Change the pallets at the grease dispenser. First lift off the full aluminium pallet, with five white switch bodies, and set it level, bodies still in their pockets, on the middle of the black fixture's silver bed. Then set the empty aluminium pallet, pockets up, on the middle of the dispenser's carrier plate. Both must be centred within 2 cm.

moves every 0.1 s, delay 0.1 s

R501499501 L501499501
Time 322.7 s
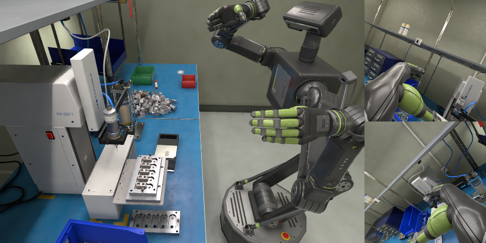C534 R538537462475516404403505526096t515488623i521606624m504606625r487607622l472604602e550575557 L546571361412523541547542578096t515512623i521394624m504394625r487393622l472396602e599646368

L496502503498501498500
L488508505496503496500
L479515507493505493500
L471521509490507490500
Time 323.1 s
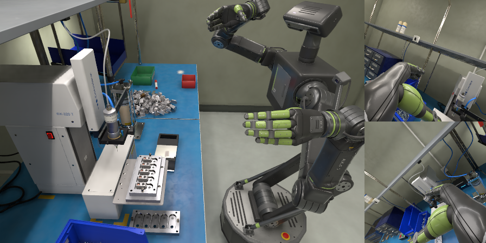C534 R538537462475516404403505526096t515488623i521606624m504606625r487607622l472604602e550575557 L542574362414529542551543574096t515512623i521394624m504394625r487393622l472396602e599646368

L466523510488508488500
L464524511488508488500
L464524512488508488500
L464524512488508488500
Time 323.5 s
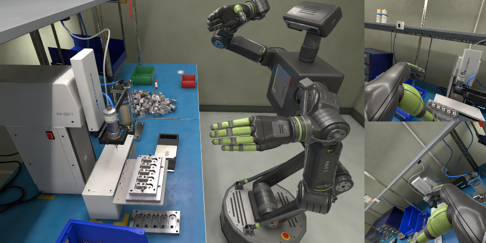C534 R538537462475516404403505526096t515488623i521606624m504606625r487607622l472604602e550574557 L527586366427551545568544559096t515512623i521394624m504394625r487393622l472396602e601645366

L464524512488508488500
L464524512487508488500
L463524512487508488500
L463524512488508488500
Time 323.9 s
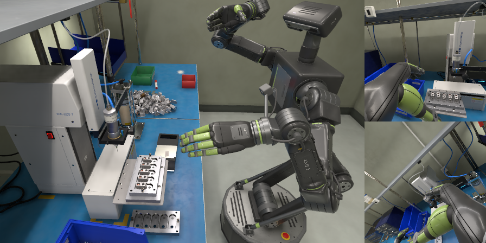C534 R538537462475516404403505526096t515488623i521606624m504606625r487607622l472604602e550574557 L511598371445572542582539541096t515512623i521394624m504394625r487393622l472396602e601637361

L464524511488508489500e482476495
L465525511488508489500e474480501
L464526511488507489500e467486508
L464526511488507488500
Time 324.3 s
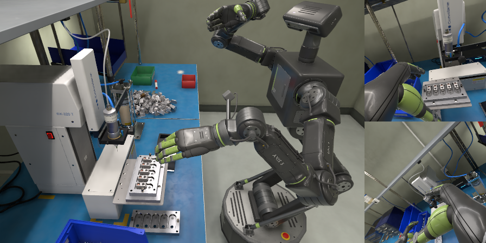C534 R538537462475516404403505526096t515488623i521606624m504606625r487607622l472604602e550574557 L497608375463586535592529526096t515512623i521394624m504394625r487393622l472396602e593626358

L465527511488508488500
L465528510487508489500
L467528509488508489500
L469527508488508489500
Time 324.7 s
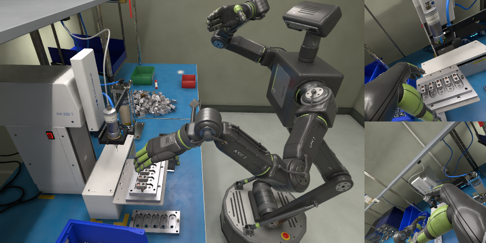C534 R537537462475516404403505526096t515488623i521606624m504606625r487607622l472604602e550574557 L480623379486597520599512508096t515512623i521394624m504394625r487393622l472396602e576622366

L475523507490506492500
L483516505492504494500
L492508503495502497500
L498501502
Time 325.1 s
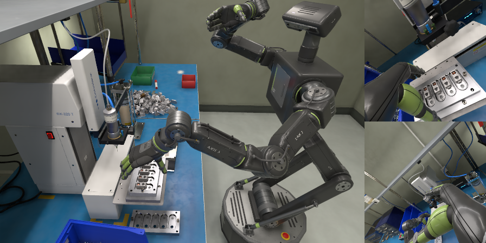C534 R537537462475516404403505526096t515488623i521606624m504606625r487607622l472604602e550574557 L471633380500600508600500498096t515512623i521394624m504394625r487393622l472396602e564618375

hold
hold
hold
hold
hold
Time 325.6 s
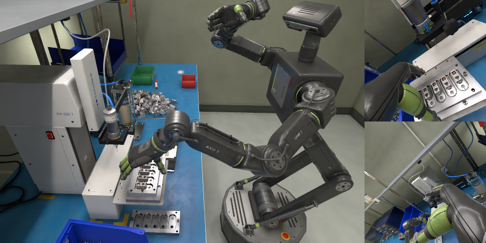C534 R538537462475516404403505526096t515488623i521606624m504606625r487607622l472604602e550574557 L471633380500600508600500498096t515512623i521394624m504394625r487393622l472396602e563618376

L502497503
hold
hold
hold
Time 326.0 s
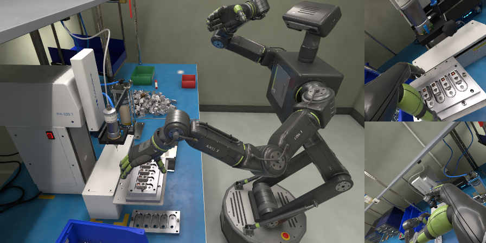C534 R538537462475516404403505526096t515488623i521606624m504606625r487607622l472604602e550574557 L471633381500600508600500498096t515512623i521394624m504394625r487393622l472396602e563618376

L504503508t500497501i500501500m500501500r500504500l500503501
L506508515t500488503i500506502m500504500
L505509512t500495501i500503501m500502500l500502501
L502507505t500486503i500508502m500506500r500506500l500504502
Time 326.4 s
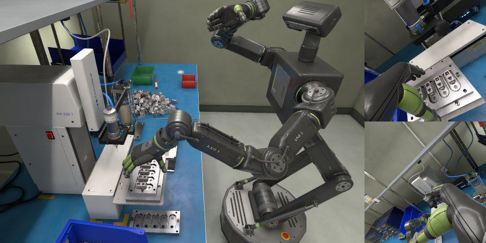C534 R538537462475516404403505526096t515488623i521606624m504606625r487607622l472604602e550574557 L472636384500600507600500498094t515506625i521397625m504396625r488397622l472399603e564620376

L501506501t500499499i500503500m500505500r500505500l500504503
L501504500i500501499m500505500r500505500l500500501
L502504501t500503499i500495498m500501500l500501501
L502504501t500497501i500497499m500501500
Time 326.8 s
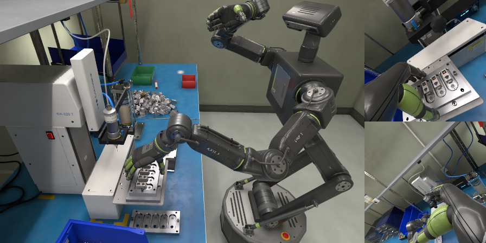C534 R538537462475516404403505526096t515488623i521606624m504606625r487607622l472604602e550574557 L472638385500600508600500499085t515502625i521403627m504401625r488402622l472400605e565622376

L502504501t500492501i500501500m500503500r500503500l500504502
L502503500t500491501i500503500r500502500
Lt500492500m500503500
Lt500492500i500504500m500503500r500503500
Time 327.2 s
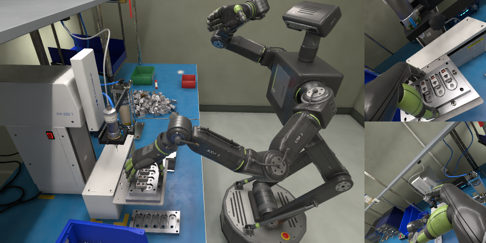C534 R538537462475516404403505526096t515488623i521606624m504606625r487607622l472604602e550574557 L472640385499600508600501498080t515497626i521402627m504403625r488403621l472405607e565623375

L502501501t500491501i500505501
Lt500490501i500506501m500504501
Lt500488501i500506501r500504501
Lt500487500i500507501m500504500
Lt500485500
Lt500484500i500508501m500504500r500503500
Lt500483500i500509501m500505500
Lt501482500
L502500500t501481500i500510501r500504501
L502499500t501479500i499511501m500506500
hold
L503498501t500477499i499512501
L503496501500500499500t500475499i500512501m500506500r500503500
L503495500
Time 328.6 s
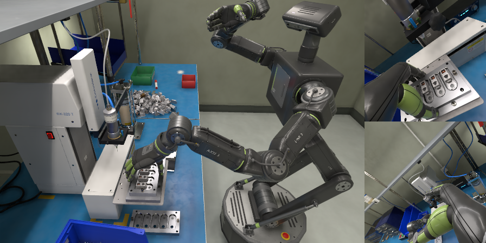C534 R537537462475516404403505526096t515488623i521606624m504606625r487607622l472604602e550574557 L472640385499600508600501498078t515497626i521403627m504404625r487404622l472405607e565623375

Lt501473499i500513502m500507500
L503495501t501472498i500514501r500504500
Lt501471498i499515501m500508500
Lt501470498r500505500
L502495501t501469497i499516501
L502494501
L502493501
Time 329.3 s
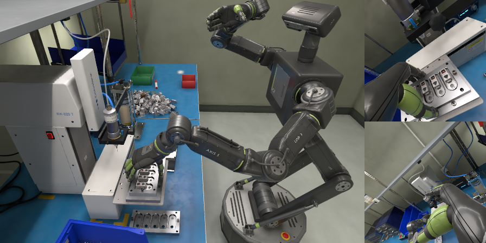C534 R537537462475516404403505526096t515488623i521606624m504606625r487607622l472604602e550574557 L472639385500600508600500498077t515496626i520403627m504404626r487404621l472405607e565623376

hold
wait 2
L503492500
L503491500
hold
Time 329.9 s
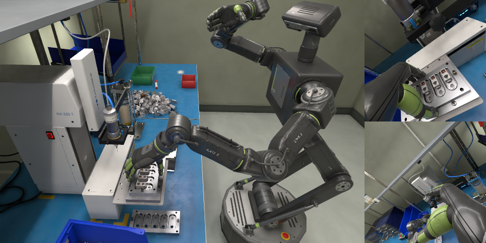C534 R537537462475516404403505526096t515488623i521606624m504606625r487607622l472604602e550574557 L472639385500600508600500498077t515496626i520403627m504404626r487404621l472405607e565623376

Li500516501m500509499r501506501
hold
L502494501
hold
L501494501
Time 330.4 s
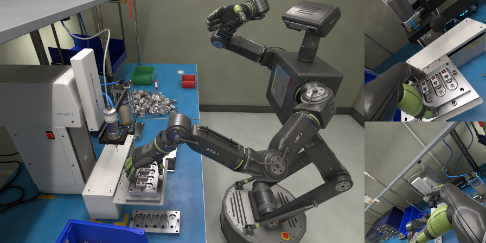C534 R537537462475516404403505526096t515488623i521606624m504606625r487607622l472604602e550574557 L472638385500600508600500498077t515496626i521404627m504404625r488404622l472405607e565622376

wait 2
L501496500
L501498500
L502500501
L502501501t500472498i500512501m500507500r500504500
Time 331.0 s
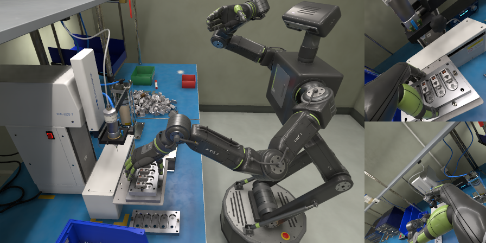C534 R538537462475516404403505526096t515488623i521606624m504606625r487607622l472604602e550574557 L471638385500600508600500498077t515496625i521404627m504405625r488404622l472405607e565622376

Lt500480500i500508501m500505500r500503500
Lt500485500i500505500m500503500r500502500
L501500501t500489500i500503500
L501501501t500491500i500502500m500502500
L502501501t500492501i500501500m500501500r500501500
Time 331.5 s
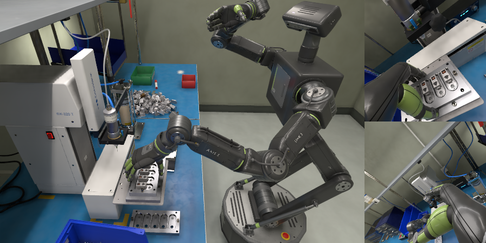C534 R538537462475516404403505526096t515488623i521606624m504606625r487607622l472604602e550574557 L471639385499600508600501498079t515498625i521404627m504404625r488404622l472405607e565623376

L502502500t500494501i500500499
Lt500495500m500501500
Lt500494500
Lt500488500i500503500m500503500r500502500
L502501501t500476500i500509501m501506500r500503500
Lt501467498i500515501m501508500r500505500
Lt501467498i500515501m500508500
L501501501t501467497i499516501m500510500r500506501l501501501
Li499516501
Lt501466497i499515501m500509500
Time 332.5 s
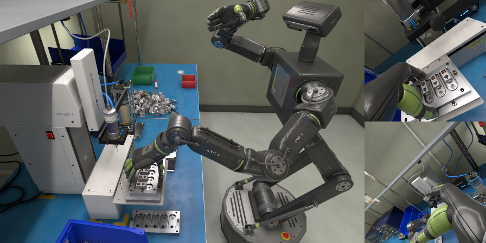C534 R538537462475516404403505526096t515488623i521606624m504606625r487607622l472604602e550574557 L471639385499600508600501498077t515497625i521404627m504405625r488405622l472406607e565623376

Li500515501r500504500
L502499501i500515501
L501497501i500515501
L501495501i500515501r500505500
L501493501i500514501
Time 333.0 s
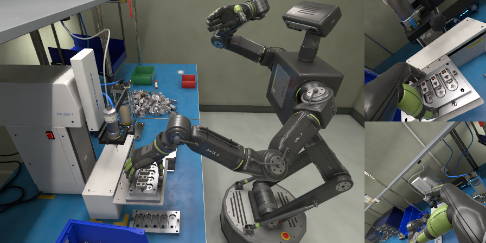C534 R537537462475516404403505526096t515488623i521606624m504606625r487607622l472604602e550574557 L471639385500600508600500498077t515497625i521405627m504405625r487405622l473406607e565623376

Li499514501
Li499514501
Li499514501
Li500514501
Li500514501
L501494501i500513501
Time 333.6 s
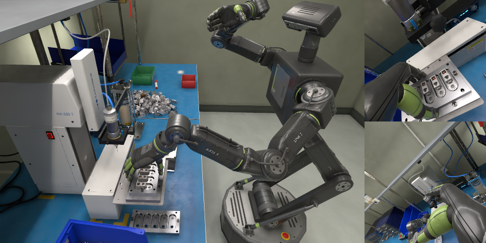C534 R537537462475516404403505526096t515488623i521606624m504606625r487607622l472604602e550574557 L471639385500600508600500498077t515497625i521405627m504405625r487405621l473406607e564622376

L501493501i500513501
Li500513501r500505500
Li500512500r500505500
Lt502475492i500515495m500514498r500505500l500504502
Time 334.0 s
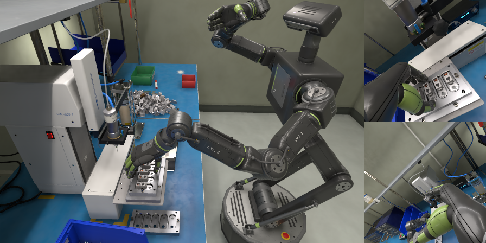C534 R538537462475516404403504526096t515488623i521606624m504606625r487607622l472604602e550574557 L472636385499600508600501498041t516471624i521419629m504413625r487410621l473406607e564621376

Lt499525501i501493496m500501500l500506502
Lt499531502i501490495
Lt499533502
Lt499514500i500497499m500495501
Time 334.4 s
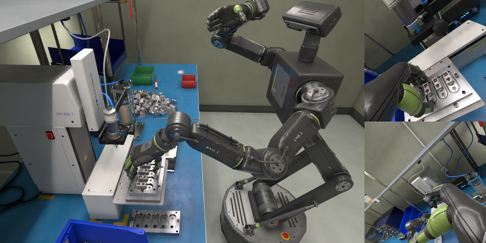C534 R537537462475516404403505526096t515488623i521606624m504606625r487607622l472604602e550574557 L471636385499600508600501498055t515486624i521414624m504417625r487414621l473412609e564621376

Lt500507500i499499501m500493501r500497500l500498500
Lt500513500i499488502m500480501r500488500l500489496
Li500490502m500476500r500488500l500488495
Lm500477499r500489500l500490496
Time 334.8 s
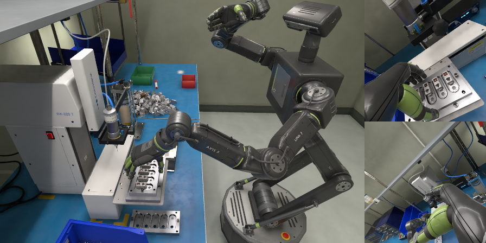C534 R538537462475516404403505526096t515488623i521606624m504606625r487607622l472604602e550574557 L471636385499600508600501498083t515502625i521405626m504405626r487407622l473406607e564621376

Li500497500m500496499r500494500
Lm500505500
hold
L501500500
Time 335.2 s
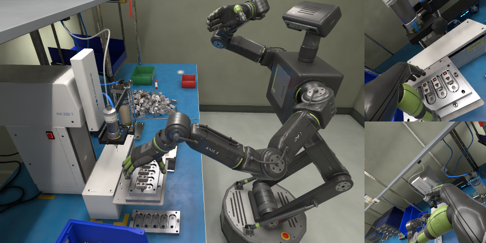C534 R538537462475516404403505526096t515488623i521606624m504606625r487607622l472604602e550574557 L471637385500600508600500498095t515508624i521399626m504396625r487399622l472399604e564622376

L500503499t500497500i500503499m500505500r500503500l500501501
L500505500t500493502i500503501m500502501l500502501
L501504501t500497500i500502499m500503500r500502500l500501501
L502503501l500501500
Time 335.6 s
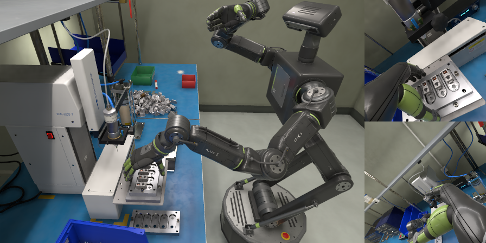C534 R538537462475516404403505526096t515488623i521606624m504606625r487607622l472604602e550574557 L471639384500600508600500498089t515504625i521401626m504400625r487401622l473401605e564622376

L502502501i500500499
L501502501
L501501501t500501500l500502501
hold
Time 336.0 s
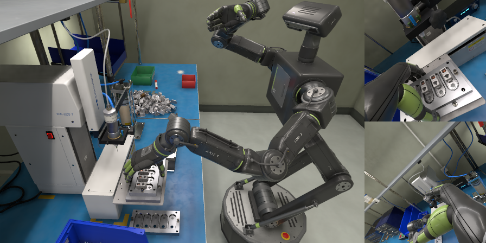C534 R538537462475516404403505526096t515488623i521606624m504606625r487607622l472604602e550574557 L471641384500600508600500498088t515504624i521402625m504402625r487401622l472401605e565623376

L501500501
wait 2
Lt500488500i500513500m500513500r500511500l500509503
hold
Lt500489500m500503501r500511500
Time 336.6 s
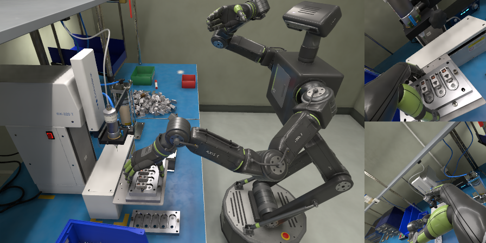C534 R538537462475516404403505526096t515488623i521606624m504606625r487607622l472604602e550574557 L471641384500600508600501498081t515501624i521407625m504403625r487406622l472408608e565623376

Lt500489501i500503501m500503500r500501500l500498500
Lt501474501i500509501m500506500r500502500
Lt502462498i500516501m500510500r500504500
Lt502464498i500518500m500512500r500505500
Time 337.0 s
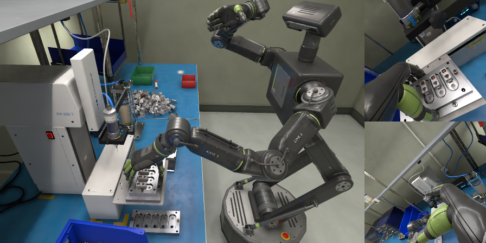C534 R538537462475516404403505526096t515488623i521606624m504606625r487607622l472604602e550574557 L471641384500600508600500498079t515499625i521408625m504403625r487407622l472408608e565623376

Lt501483500i500509500m500506500r500503500
L502499501t500501500i499500500m500501500r500501500
L502497501t500503500i500498500m500498500r500498500l500498499
L502496501
Lt500501500
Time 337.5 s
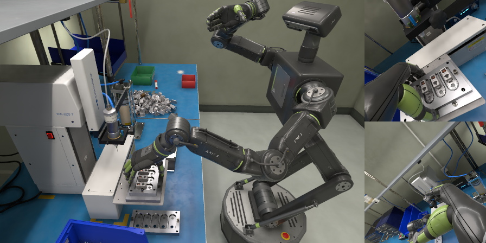C534 R537537462475516404403505526096t515488623i521606624m504606625r487607622l472604602e550574557 L471640384500600508600500498083t515501625i521405625m504402625r487405621l473408608e565623376

Lm500502500
Lt500495500m500506500r500505500l499503501
Lt500490500m500512500
Lt500499500i500502500m500501500r500501500l499498499
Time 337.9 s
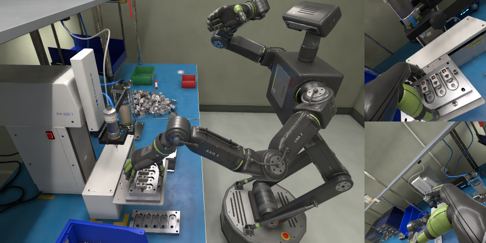C534 R538537462475516404403505526096t515488623i521606624m504606625r487607622l472604602e550574557 L471640384500600508600500498080t515500625i521405625m504405625r487405621l473411609e565623376

Lt500486501i500510501m500501500r501503500
Lt501472500i499516501m500505500r501505501
Lt502464498i499519501m500509500
Lr500506501
L501498501t502465496i500520500m500510500l500498499
Lr500505500
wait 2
Lt501473499i499515501m500507500r500504500l499497499
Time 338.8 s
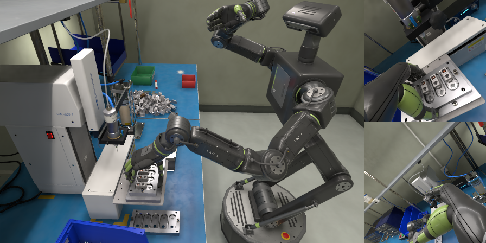C534 R538537462475516404403505526096t515488623i521606624m504606625r487607622l472604602e550574557 L471640384500600508600500498077t515498625i521407626m504406625r487406622l474413610e565623376

Lt500491500i500505500m500502500r500501500l500499500
Lt500501500i500499500m500499500r500499500
Lt500501500i500499500m500499500r500498500l500498499
Lm500499500r500499500
L501500501
L501501501
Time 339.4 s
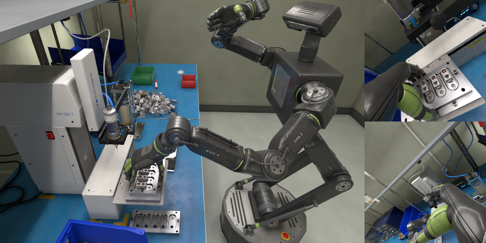C534 R538537462475516404403505526096t515488623i521606624m504606625r487607622l472604602e550574557 L471640384500600508600500498081t515500625i521405625m504404625r487404621l474414610e565623376

L501501501
L501501501l499496499
Ll499495499
Lt500501500i500506500m500506500r500505500l498497499
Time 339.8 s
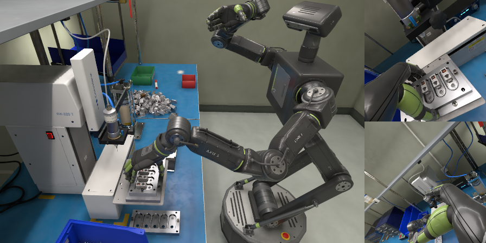C534 R538537462475516404403505526096t515488623i521606624m504606625r487607622l472604602e550574557 L471640384500600508600501498081t515500625i521405625m504404625r487404621l474413610e565623376

Lt500495500i500503500m500502500r500506500l498496499
Lt501481500i500509501m500505500
Lt502466498i499514501m500507500l499495499
Lt502463497i499517501m500509500r501505500
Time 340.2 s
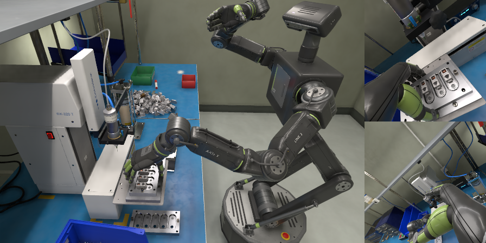C534 R537537462475516404403505526096t515488623i521606624m504606625r487607622l472604602e550574557 L471640384499600508600501498078t515499625i521407626m504406625r487407621l472409609e565623376

Lt502463496i499519500m500511500l500501500
Li500520500
hold
Lm500511500r500507501
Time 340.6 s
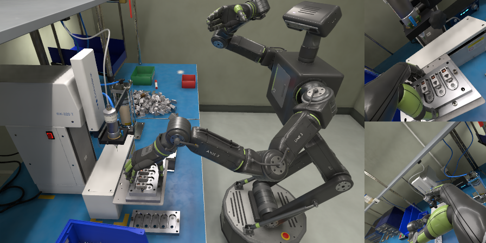C534 R538537462475516404403505526096t515488623i521606624m504606625r487607622l472604602e550574557 L471640384499600508600501498076t515498625i521407626m504406625r488406621l473413610e565623376

hold
L501499501
L501497501
L501495501r500505500l499496499
L501494501
L501493501
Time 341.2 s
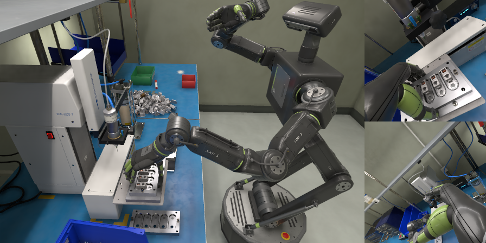C534 R537537462475516404403505526096t515488623i521606624m504606625r487607622l472604602e550574557 L471640384500600508600500498076t515498625i521407626m504406625r487406622l473412609e565623376

hold
hold
hold
L501495501501500500500
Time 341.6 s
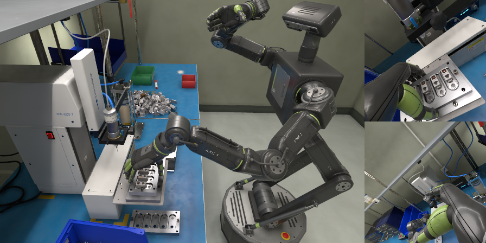C534 R538537462475516404403505526096t515488623i521606624m504606625r487607622l472604602e550574557 L471639384500600508600500498076t515498625i521407626m504406625r487406621l472409609e564623376

L501495501502500500500
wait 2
R502499502
hold
L501496501
L501496500502500500500
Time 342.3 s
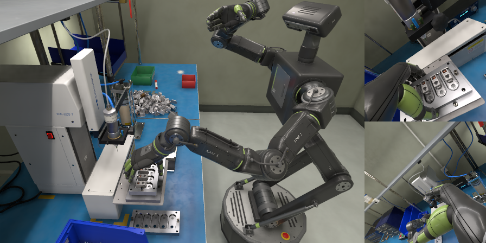C534 R538537462475516404403505526096t515488623i521606624m504606625r487607622l472604602e550574557 L471639384500600510600500498076t515498625i521407626m504406625r487406621l472409609e564622376

L502495500503500500500
Lt501464496r501506501l500501500
hold
hold
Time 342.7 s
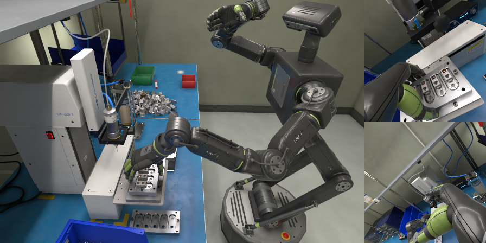C534 R537537462475516404403505526096t515488623i521606624m504606625r487607622l472604602e550574557 L471639384500599512600500497076t515498625i521407626m504406625r487406621l472409609e564622376

L501495501t500464496r500505500
L501494501
L501494501
hold
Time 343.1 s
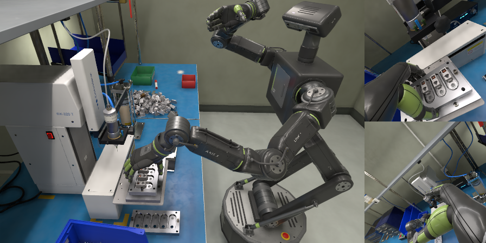C534 R538537462475516404403505526096t515488623i521606624m504606625r487607622l472604602e550574557 L471638384501599512600500498076t515498625i521407626m504406625r487406622l472410609e564622376

hold
hold
L502495502498500501500
L502494502496500501500
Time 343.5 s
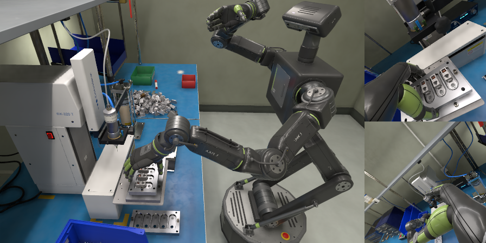C534 R538537462475516404403505526096t515488623i521606624m504606625r487607622l472604602e550574557 L471638384501599512600500498076t515498625i521407626m504406625r487406622l472410609e564622376

L502495502496500500500
L501495502
hold
hold
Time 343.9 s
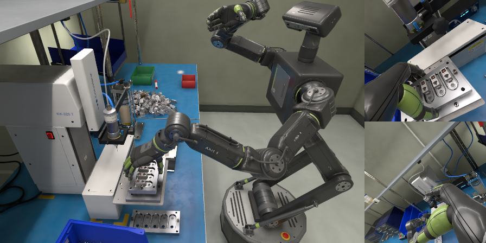C534 R538537462475516404403505526096t515488623i521606624m504606625r487607622l472604602e550574557 L471637384500600508600500498076t515498625i521407626m504406625r487406621l472410609e564621376

L502496501
hold
L502494501
L501493501
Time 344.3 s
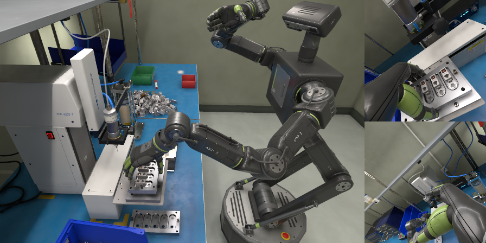C534 R538537462475516404403505526096t515488623i521606624m504606625r487607622l472604602e550574557 L471637384500600508600500498076t515498625i521407626m504406625r487406621l472410609e564621376

L501493501
L502494501
L502493501
hold
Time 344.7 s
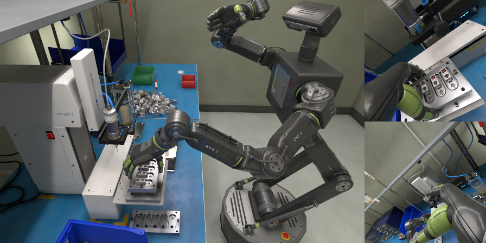C534 R538537462475516404403505526096t515488623i521606624m504606625r487607622l472604602e550574557 L471635384501600508600500498076t515498625i521407626m504406625r487406621l472410609e563620376

L501496501
hold
L502496502
L507491503500503500500
L512486506500507499500
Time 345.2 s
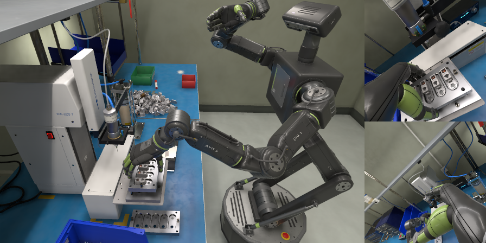C534 R538537462475516404403505526096t515488623i521606624m504606625r487607622l472604602e550574557 L471635384500600508600500498076t515498625i521407626m504406625r487406621l472410609e563620376

L518484514500512499500
L522484522500515500500
L521488528500517500500
L518491533500518500500
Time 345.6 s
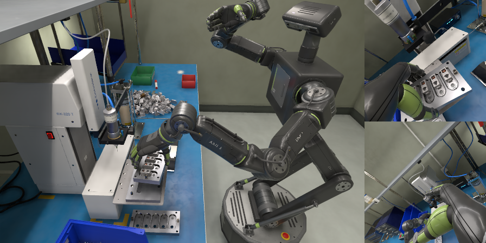C534 R538537462475516404403505526096t515488623i521606624m504606625r487607622l472604602e550574557 L478630390502600507598499481076t515498625i521407626m504406625r487406621l472410609e565620374

L513495537501518499500
L510498538501518499500
L507500538500518500500
L505502538500518500500
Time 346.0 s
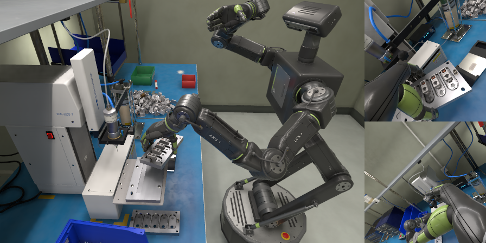C534 R538537462475516404403505526096t515488623i521606624m504606625r487607622l472604602e550574557 L484628405505600507590499455076t515498625i521407626m504406625r487406621l472410609e563622377

L504505538500518500500
L503507537500518500500
L502509536501518500500
L500511536501518500500
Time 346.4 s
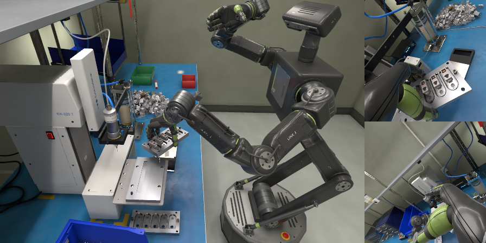C534 R538537462475516404403505526096t515488623i521606624m504606625r487607622l472604602e550574557 L485631419506600505576499435076t515498625i521407626m504406625r487406621l472410609e559624383

L500514535500517500500
L499515534500517500500
L499517532500518500500
L498520530500518500500
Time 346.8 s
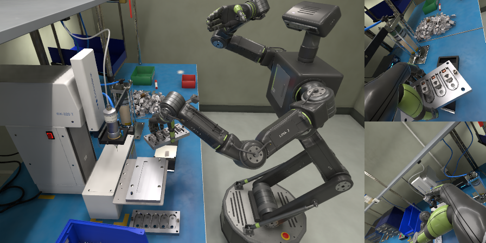C534 R538537462475516404403505526096t515488623i521606624m504606625r487607622l472604602e550574557 L484639436508600503553499415076t515498625i521407626m504406625r487406621l472410609e554625392

L498523527500518500500
L497524525500518501500
L497527521500517501500i499520500m502511499
L498529518500517500500
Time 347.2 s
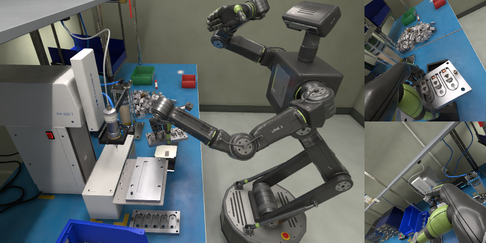C534 R538537462475516404403505526096t515488623i521606624m504606625r487607622l472604602e550574557 L482650448508600501527499404076t515498625i521407626m504406625r487406621l472410609e550626403

L498530513500517500500
L498527509500515501500
L499521505500512501500
L500512503500508500500
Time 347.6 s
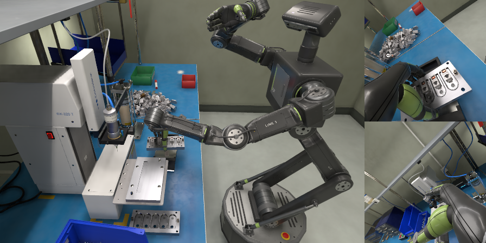C534 R538537462475516404403505526096t515488623i521606624m504606625r487607622l472604602e550574557 L481662453509600500505499400076t515498625i521407626m505406625r487406621l472410609e546624413

L501504501500504500500
hold
hold
hold
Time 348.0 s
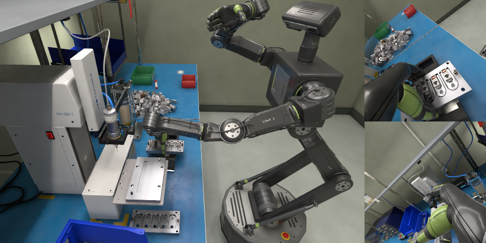C534 R538537462475516404403505526096t515488623i521606624m504606625r487607622l472604602e550574557 L480668454508600499495499400076t515498625i521407626m505406625r487406621l472410609e545622418

hold
hold
L503497500
hold
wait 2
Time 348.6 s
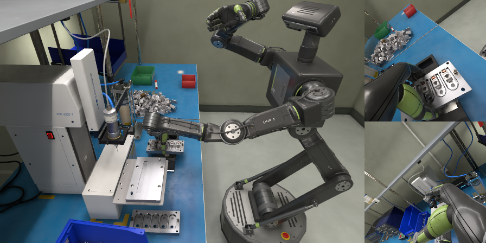C534 R538537462475516404403505526096t515488623i521606624m504606625r487607622l472604602e550574557 L480668454508600499495499400076t515498625i521407626m505406625r487406621l472410609e545623417

L503504503500501500500
L505511505500502501500t501464496m499511499
L505512504
L503507501
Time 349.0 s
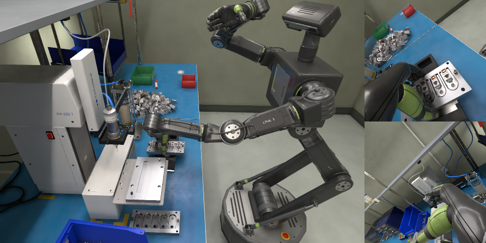C534 R538537462475516404403505526096t515488623i521606624m504606625r487607622l472604602e550574557 L481671455508600499494499400076t515498625i521407626m505406625r487406621l472410609e545624418

L502502500
hold
hold
hold
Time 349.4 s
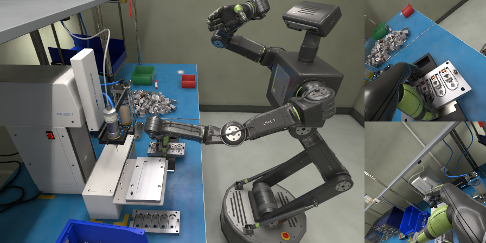C534 R538537462475516404403505526096t515488623i521606624m504606625r487607622l472604602e550574557 L481673455507600500493500400076t515498625i521407626m504407625r487406621l472410609e546625418

L501502500t500481500i500510501m500505501r500503500
Lt500499500i499500500m500500501r500500501
Lt500502500i500498500m500498500r500498500l500498500
Lt500504500i500496500m500495500r500495500l500496499
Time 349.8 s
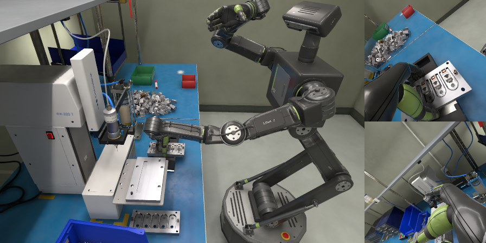C534 R538537462475516404403505526096t515488623i521606624m504606625r487607622l472604602e550574557 L481673455507600500493501400077t515499625i521407626m504406625r487406622l472410609e546625418

Lt500505500i500495500m500493500r500494500l500490496
Lt500507500i500493500m500492501
Lt500508499i501491499m500492501
Lt500510498i501491498m500492501
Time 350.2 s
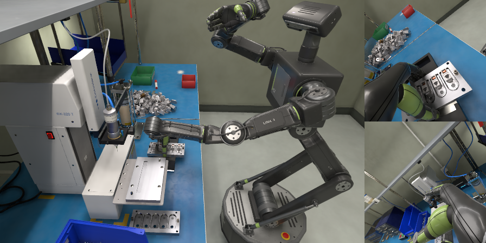C534 R538537462475516404403505526096t515488623i521606624m504606625r487607622l472604602e550574557 L481673455507600500493501400080t515500625i520405626m504405624r487401622l472403606e545625418

Lt500511497i501493498m500491500
L503503501t499512497m499490500
L503502501t499513497i500496499m499489500
L502501501t499513497m500488500
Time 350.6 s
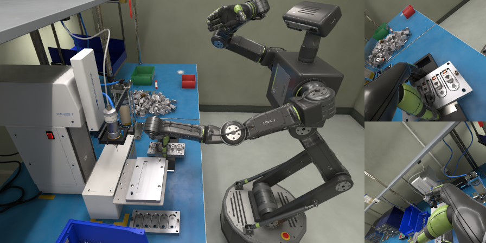C534 R538537462475516404403505526096t515488623i521606624m504606625r487607622l472604602e550574557 L481672456507600501493501400085t515501626i521398625m504404625r487400622l472400604e546625418

L502495501t500513496
L502484500t500514496i500503501m500487499
L502479499498498501500t500504499i500504501m500498499
L502482500499493504500t500496502i500504501m500504500
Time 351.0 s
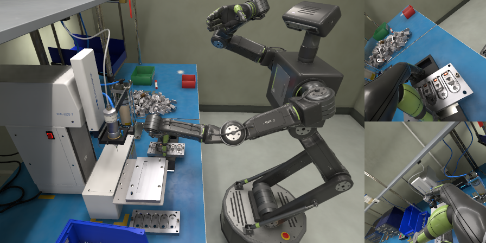C534 R537537462475516404403505526096t515488623i521606624m504606625r487607622l472604602e550574557 L481670456507600500493500400096t515513623i521395625m504394625r487400622l472400604e545624417

L504490500499488507500t500493502m500506500r500499500e512519474
L505495499500485509500t500492502i500504501m500502501e516522470
L506496498501484509500t500498500i499500500m500501500
L507496497502484509500t500499500i500499500
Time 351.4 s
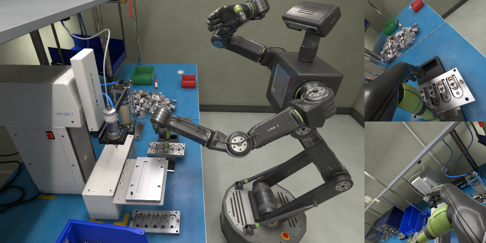C534 R538537462475516404403505526096t515488623i521606624m504606625r487607622l472604602e550574557 L482665455498600499510499400094t515508624i521400626m504398625r487399622l472400604e551631407

L507496496502484510500t500502500r500499500l500499500
L508497495503484510500
L509496494504484509500i500499500m500499500r500498500l500499499
L510497492504484509500
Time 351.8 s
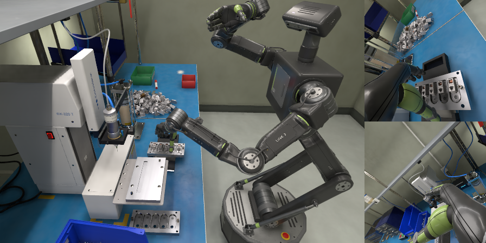C534 R538537462475516404403505526096t515488623i521606624m504606625r487607622l472604602e550574557 L484663453484599499534505406094t515508624i521398626m504398625r487398622l472400605e560640396

L510497491504484509500t500501500
L510497491505485509500l499497498
L510497490505485509500t500501499i500498499m500499500r500499500l499496498
L511498489505484508500t500501500
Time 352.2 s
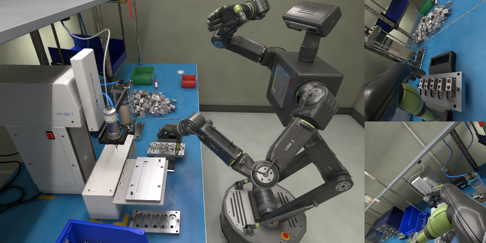C534 R538537462475516404403505526096t515488623i521606624m504606625r487607622l472604602e550574557 L487662449470595500555517418096t515509624i521399626m504398625r487397622l473402605e571647389

L512497488506484508500m500499500l499496498
L513497487507484508500t500501500m500499500
L513498486508485507500t500501500i500495499m500499500r501499499
L513498484508485507500l500499499
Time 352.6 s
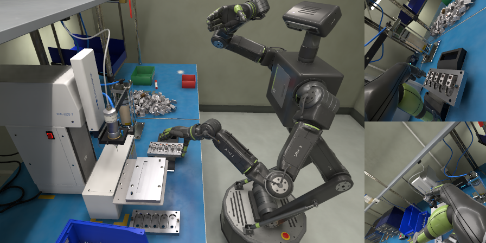C534 R538537462475516404403505526096t515488623i521606624m504606625r487607622l472604602e550574557 L491661443458591500570532436096t515510624i521401626m504397625r487396622l472398604e583654385

L512498483508485507500t500501500m500499500r500498500l500499499
L513498483508485506500m500499500r500499500
L513499483509484506500t500501500i500499500m500499500r500499500l499497498e532520514
L513499482509484506500i500499500m500499500e532520518
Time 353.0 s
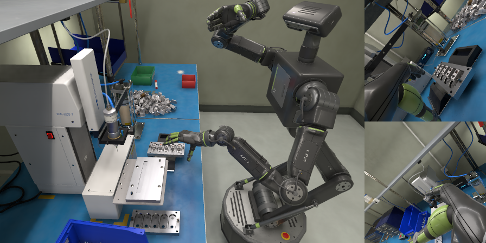C534 R538537462475516404403505526096t515488623i521606624m504606625r487607622l472604602e550574557 L496661435449586501578547459096t515511623i521396625m504396625r487394622l473400604e597662385

L513499481509485505500t500501500i500499500m500499500r500499500l499496498
L512498480510485504500m500499500
L512499479511485504500
L511499479511485504500
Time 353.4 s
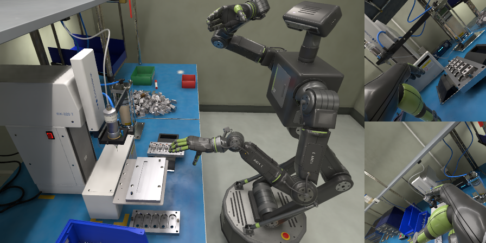C534 R538537462475516404403505526096t515488623i521606624m504606625r487607622l472604602e550574557 L502661427442582501581557486096t515511623i521395625m504395625r488393621l472397603e611669393

L511499478511485503500
L511499477511485503500
L510500477511485503500
L509500476511485502500
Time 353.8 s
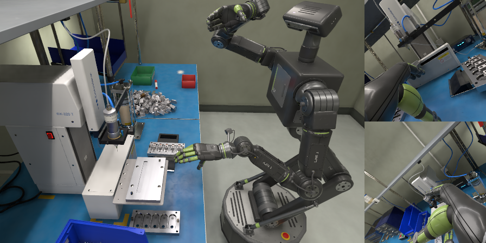C534 R538537462475516404403505526096t515488623i521606624m504606625r487607622l472604602e550574557 L506661416438578501577562515096t515512623i521396625m504394625r488393621l472396602e621674403

L508500476512485501500e508504518
L508501476512486500500e506501505
L507501475512486500500e503499497
L505501475512485500500e500500499
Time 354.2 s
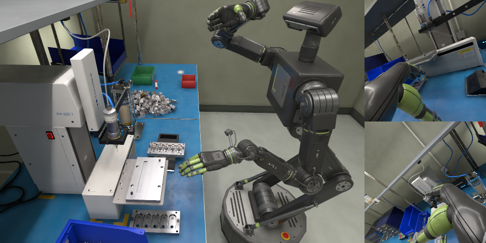C534 R538537462475516404403505526096t515488623i521606624m504606625r487607622l472604602e550574557 L510661406436577502570558542096t515512623i521396625m504394625r488393621l472396602e625676410

L504502476512485500500e496500498
L503502475511485499500e493500498
L501502475511485498500e490499495
L499502476512485498500e486500498
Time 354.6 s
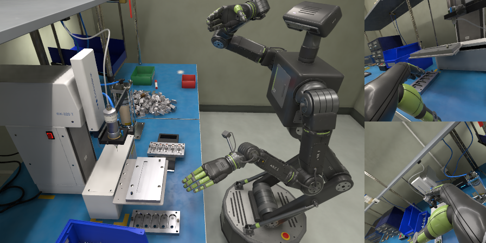C534 R538537462475516404403505526096t515488623i521606624m504606625r487607622l472604602e550574557 L512663394436577501557547567096t515512623i521396625m504394625r488393621l472396602e624676409

L498502475512485498500
L497502476511485498500e479501506
L495503477511485497500e479498496
L494504477511485497500e476497494
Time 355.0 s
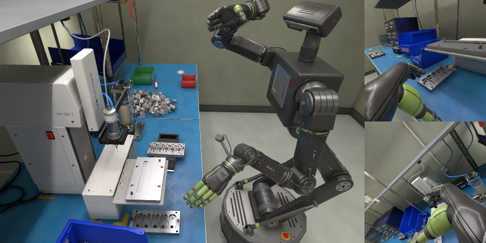C534 R538537462475516404403505526096t515488623i521606624m504606625r487607622l472604602e550574557 L511664383438578501541532585096t515512623i521396625m504394625r488393621l472396602e617676409

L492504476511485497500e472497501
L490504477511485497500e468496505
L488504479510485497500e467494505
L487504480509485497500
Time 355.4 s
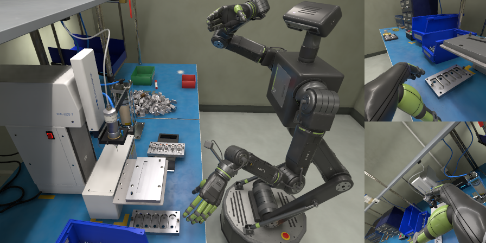C534 R538537462475516404403505526096t515488623i521606624m504606625r487607622l472604602e550574557 L508667373441581501521514597096t515512623i521396625m504394625r488393621l472396602e605674409

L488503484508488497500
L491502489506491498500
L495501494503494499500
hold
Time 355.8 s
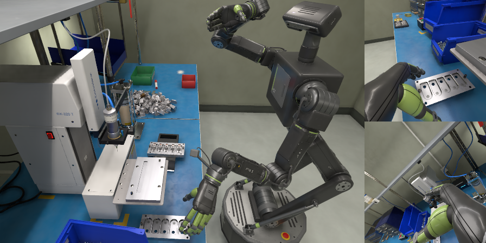C534 R537537462475516404403505526096t515488623i521606624m504606625r487607622l472604602e550574557 L502669366444583501504501600096t515512623i521396625m504394625r488393621l472396602e593671410

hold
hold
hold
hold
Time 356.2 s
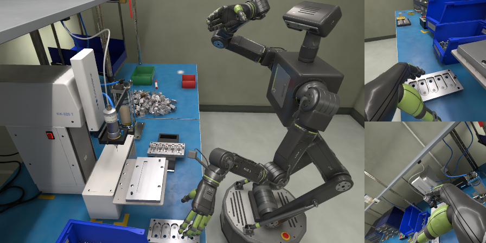C534 R538537462475516404403505526096t515488623i521606624m504606625r487607622l472604602e550574557 L502670365444583501501500600096t515512623i521396625m504394625r488393621l472396602e592671410

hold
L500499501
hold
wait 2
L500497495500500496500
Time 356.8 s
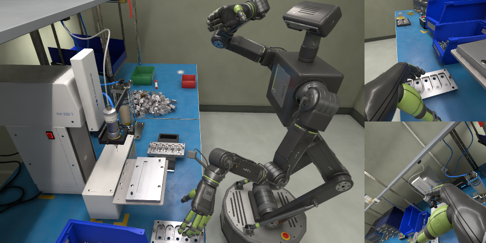C534 R538537462475516404403505526096t515488623i521606624m504606625r487607622l472604602e550574557 L502670365444583501501500600096t515512623i521396625m504394625r488393621l472396602e592671410

L499496490500500491500
L499497485499501486500
L499501482499501483500
L498506483499501482500
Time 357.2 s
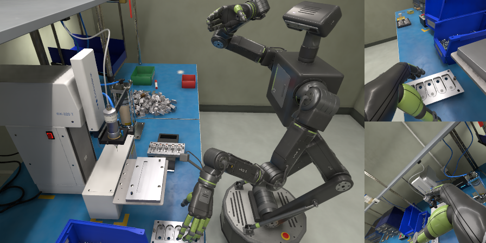C534 R538537462475516404403505526096t515488623i521606624m504606625r487607622l472604602e550574557 L501670360458591501503500600096t515512623i521396625m504394625r488393621l472396602e586667406

L496511487499501482500t500499500i500501500m500501500r500502500l500501501
L495514493499500484500i500501500
L494514498499500487500t500497501m500501500r500503500l500502501
L495513501499500491500i500498500m500503500r500502500
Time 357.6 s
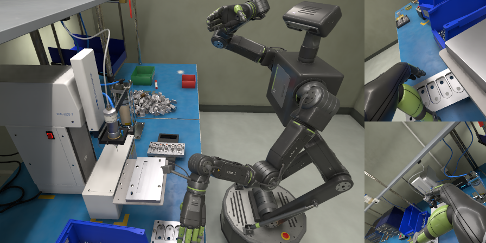C534 R538537462475516404403505526096t515488623i521606624m504606625r487607622l472604602e550574557 L500676355482598501504500600096t515511623i521400626m504395625r488395622l472397603e578660401

L497511501499500495500
L499506501500500498500
hold
hold
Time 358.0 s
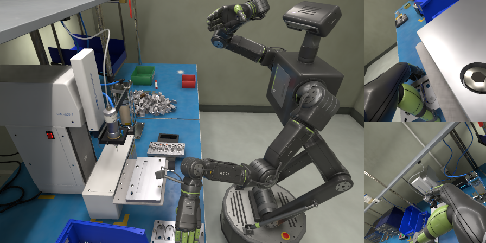C534 R538537462475516404403505526096t515488623i521606624m504606625r487607622l472604602e550574557 L499679355489599500504500600096t515509624i521398625m504397625r488397622l472398604e575658401

Lt500494500i500506500m500507500r500506500l500501501
Lt500488500i500513500m500513500r500512500l500506503
Lt500488500i500512500r500512500
Li500510500m500513501r500511500l501507503
Lt500493501i500502501m500501501r500501500l501507503
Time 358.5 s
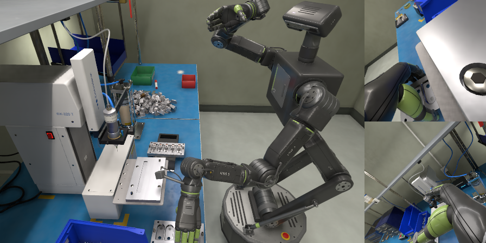C534 R538537462475516404403505526096t515488623i521606624m504606625r487607622l472604602e550574557 L499680355490599500504501600080t515502624i521408625m504405625r488407622l472403606e575658401

Lt500479501i500509501m500503501r500502500
Lt501465498i500516500m500505500r500504500
Lt502461497i500519500m500508500
Li500520499m500509499r500506500
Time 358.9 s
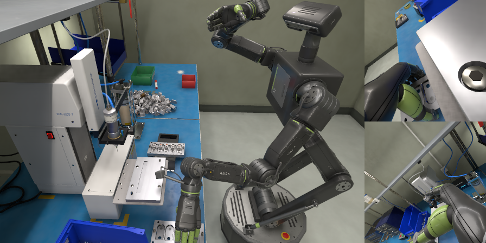C534 R538537462475516404403505526096t515488623i521606624m504606625r487607622l472604602e550574557 L499679355490599500504501600078t515500625i521408626m504406625r488407621l473409609e575658401

L501500501i499521499m500509500l500501500
L502494501t502463496
L505486501
L511478500
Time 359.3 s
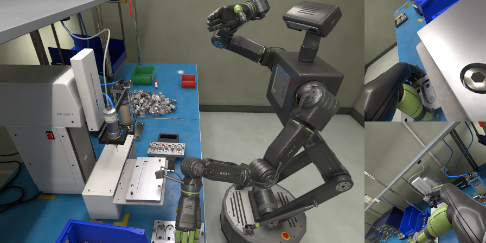C534 R537537462475516404403505526096t515488623i521606624m504606625r487607622l472604602e550574557 L499679355490600501504500600076t516499625i520408625m504407625r487407621l473410609e575658401

L517475501e506501492
L518477501
L513482500
L507489500
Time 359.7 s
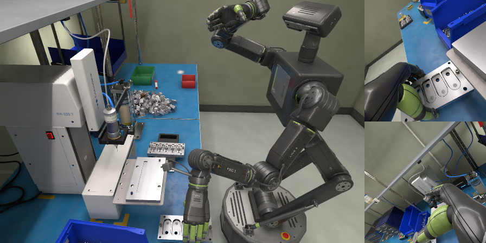C534 R538537462475516404403505526096t515488623i521606624m504606625r487607622l472604602e550574557 L505671355489599500504500600076t516499625i520408625m504407625r487407621l473410609e577659398

hold
Lt499463496r501507501
hold
hold
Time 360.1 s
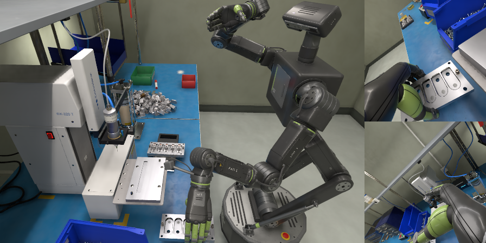C534 R537537462475516404403505526096t515488623i521606624m504606625r487607622l472604602e550574557 L506669355489599501504500600076t516499625i520408625m504407625r487407622l473410609e577659398

Li500521499r501505500
hold
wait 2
L506491504500504500500
L512485506500509500500
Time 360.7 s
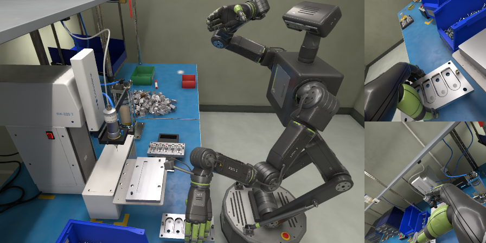C534 R538537462475516404403505526096t515488623i521606624m504606625r487607622l472604602e550574557 L506669355489599501504500600076t515499625i520408625m504407625r488407622l473410609e577659398

L516478508500513500500
L518474510499516500500
L517471512500518500500
L514470513500518500500
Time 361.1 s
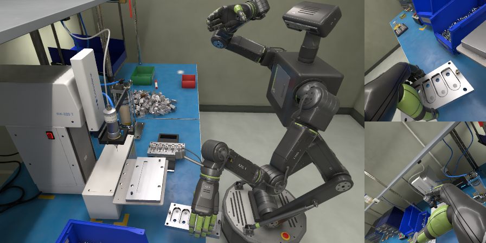C534 R538537462475516404403505526096t515488623i521606624m504606625r487607622l472604602e550574557 L512662358490599502522500598076t515499625i520408625m504407625r488407622l473410609e582660395

L510468514500518500500
L505468516500518500500
L499468516500518501500e483492506
L494469516500518500500e462492539
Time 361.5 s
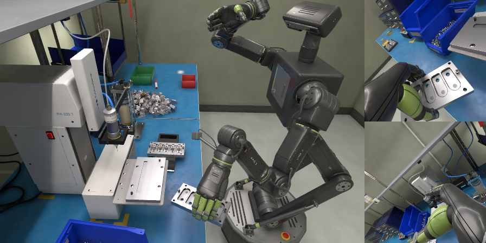C534 R538537462475516404403505526096t515488623i521606624m504606625r487607622l472604602e550574557 L516649364490599505548501588076t515499625i520408625m504407625r488407622l473410609e582659392

L489471516500518500500e454487549
L484475518500518500500e461481537
L480477516500518500500e472480519
L477479515500518500500
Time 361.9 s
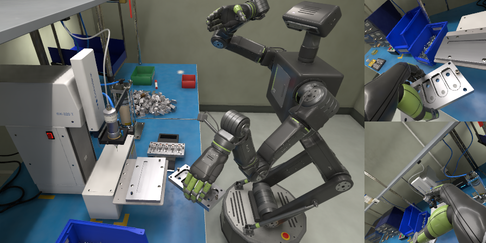C534 R537537462475516404403505526096t515488623i521606624m504606625r487607622l472604602e550574557 L512639370491599507568501573076t515499625i520408625m504407625r488407622l473410609e566653407

L475482513500518500500
L473485513500518500500
L471488513500518501500
L470490513500518501500
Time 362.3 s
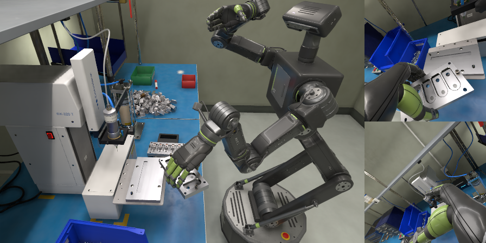C534 R538537462475516404403505526096t515488623i521606624m504606625r487607622l472604602e550574557 L500631377494599510588500548076t515499625i520408625m504407625r488407622l473410609e558644408

L470492512500518501500t502464496r500506500l499501501
L469495511500518501500
L469499509500518501500
L470502508500517501500
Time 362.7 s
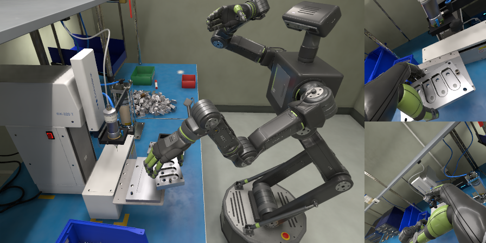C534 R538537462475516404403505526096t515488623i521606624m504606625r487607622l472604602e550574557 L486628382497599511598501522076t515499625i520408625m504407625r488407622l472410609e553636407

L475506506500514501500
L481510505500511501500
L487511503500506501500
L491510501
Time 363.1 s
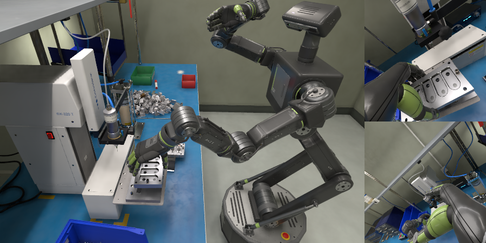C534 R537537462475516404403505526096t515488623i521606624m504606625r487607622l472604602e550574557 L474632384499599511600501499076t516498625i520408625m504407625r488407621l472411609e550630405

L496504501
hold
hold
hold
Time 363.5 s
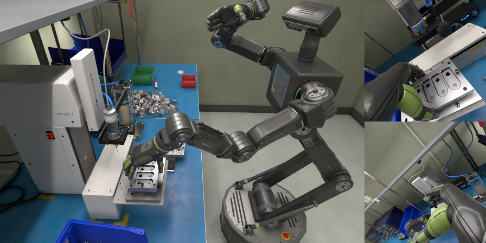C534 R538537462475516404403505526096t515488623i521606624m504606625r487607622l472604602e550574557 L471635384499599511600501498076t516498625i520408625m504407625r488407621l472411609e550630405

L501499501500501501500t500464496i500522499l501500500
L501502500499501502500
L501502500
L502501501
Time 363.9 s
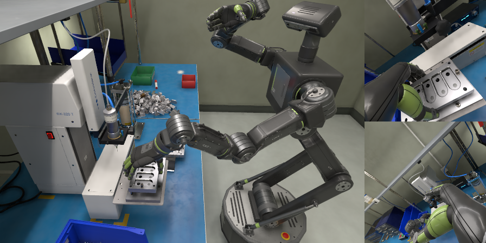C534 R538537462475516404403505526096t515488623i521606624m504606625r487607622l472604602e550574557 L471637384497599510600503497076t515499625i520408625m504407625r488407621l473410609e551631405

L502501501
L501501501
L501501501
L501501501
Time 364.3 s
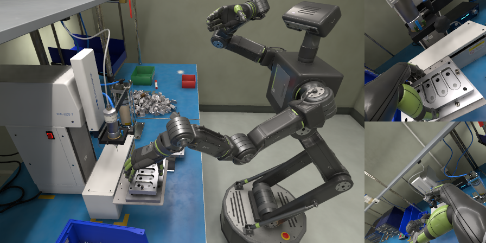C534 R538537462475516404403505526096t515488623i521606624m504606625r487607622l472604602e550574557 L471638384497599511600503497076t515499625i521408625m504407625r488407621l473410609e551632405

L502501501
L502501501
L501501501
L501500501
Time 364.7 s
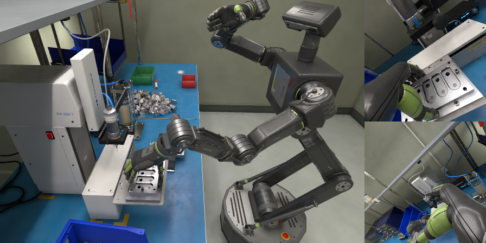C534 R538537462475516404403505526096t515488623i521606624m504606625r487607622l472604602e550574557 L471640384497599511600503497076t515499625i521408625m504407625r488407621l473410609e552633405

hold
hold
L502501501t499472498i500516500m500506499r500505500
Lt500491501i500505501m500502500r500502500
Lt500501500i500499500m500499500r500499500l500499500
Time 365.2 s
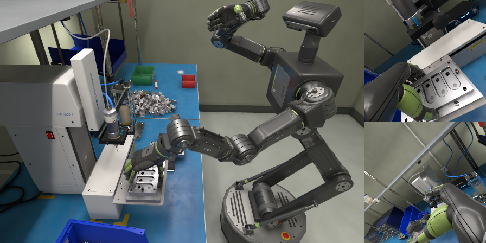C534 R538537462475516404403505526096t515488623i521606624m504606625r487607622l472604602e550574557 L471640384497599511600503497076t515499625i521408625m504407625r488407621l473410609e552633405

Lt500503500i500497500m500497500r500497500l500497499
Lt500505500i500496500m500495500r500495500l500495498
Lt500508500i500491500m500492500r500492500l500492497
Lt500508499i500494500m500494500r500494500l499492497
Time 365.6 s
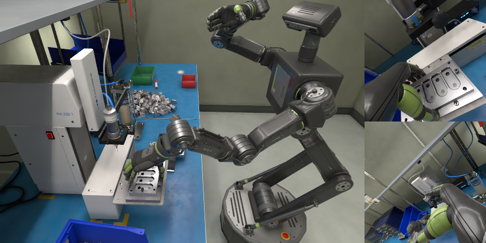C534 R538537462475516404403505526096t515488623i521606624m504606625r487607622l472604602e550574557 L471641384497599511600503497083t515502625i521404625m504404625r487404621l473408608e552634405

Lt500505499m500497500l499493497
Lt500501500l499495498
L501498501t500499500
L501495501r500499500l500498499
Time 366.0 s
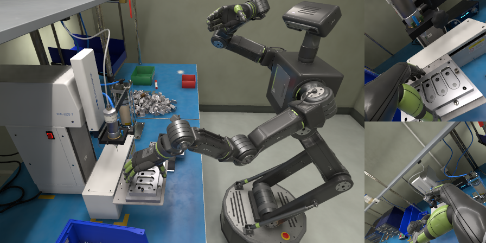C534 R538537462475516404403505526096t515488623i521606624m504606625r487607622l472604602e550574557 L471641384497599511600503497096t515510624i521398625m504398625r487398621l472400605e552634405

L502485501500500501500
L504475500499500503500t500501500i500499500m500499500r500498500
L509471499497500509500r500499500
L514473498495500515500t500502500i500498500m500498500r500499500l500499499
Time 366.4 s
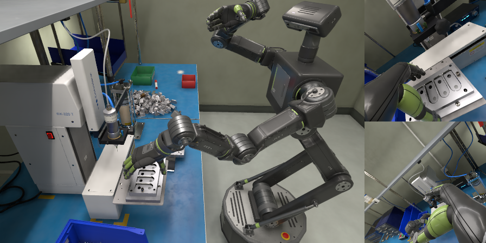C534 R538537462475516404403505526096t515488623i521606624m504606625r487607622l472604602e550574557 L472635384495599510600505497095t515508624i521398625m504398625r487397622l472398604e551632405

L516477497495501518500r500499500e509521507
L516479496495501518500m500498500
L516481497495500518500r500499500
L516481497495500518500t500501499i500498499m500498500r500498500l499496498
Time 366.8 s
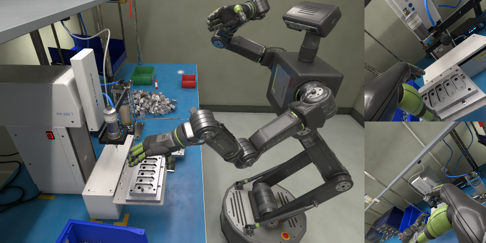C534 R538537462475516404403505526096t515488623i521606624m504606625r487607622l472604602e550574557 L477625381470595503595530496096t515510624i521397625m504396625r487396622l473400605e555640407

L516481497495501518500
L516481496495501518500t500502499i500497499l499496498
L515482496495500517500t500502500
L513483497495500516500e513514500
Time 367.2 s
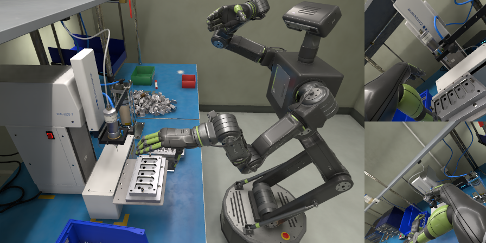C534 R538537462475516404403505526096t515488623i521606624m504606625r487607622l472604602e550574557 L483617379445583495583554492096t515511623i521399626m504394625r487394621l472397603e561648409

L511487498496500512500e511511498
L508491498498500508500
L504495500499500504500
hold
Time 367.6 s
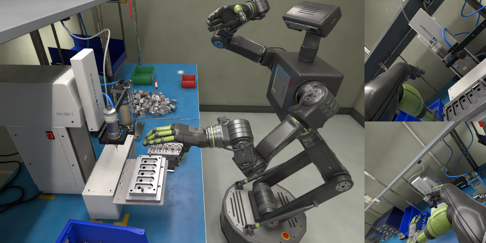C534 R538537462475516404403505526096t515488623i521606624m504606625r487607622l472604602e550574557 L487611377431571491572569489096t515512623i521395624m504394625r487394621l472396602e565653409

L501499502500500500500
hold
hold
hold
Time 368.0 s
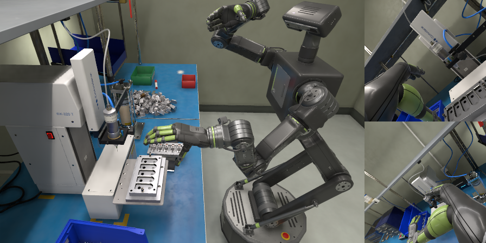C534 R538537462475516404403505526096t515488623i521606624m504606625r487607622l472604602e550574557 L487611378430571491571569489096t515512623i521395624m504394625r487394621l472396602e565654410

hold
hold
hold
hold
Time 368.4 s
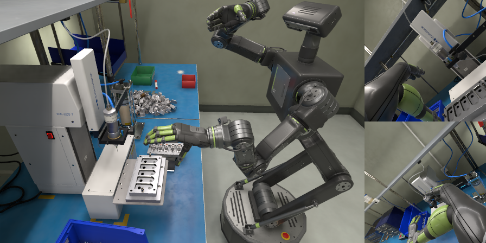C534 R538537462475516404403505526096t515488623i521606624m504606625r487607622l472604602e550574557 L487611377430571491571569489096t515512623i521395624m504394625r487394621l472396602e565654410

hold
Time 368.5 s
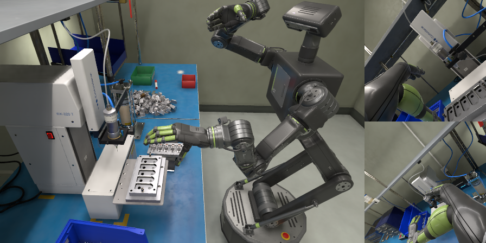C534 R538537462475516404403505526096t515488623i521606624m504606625r487607622l472604602e550574557 L487611377430571491571569489096t515512623i521395624m504394625r487394621l472396602e565654410

hold
hold
hold
L501498501
done
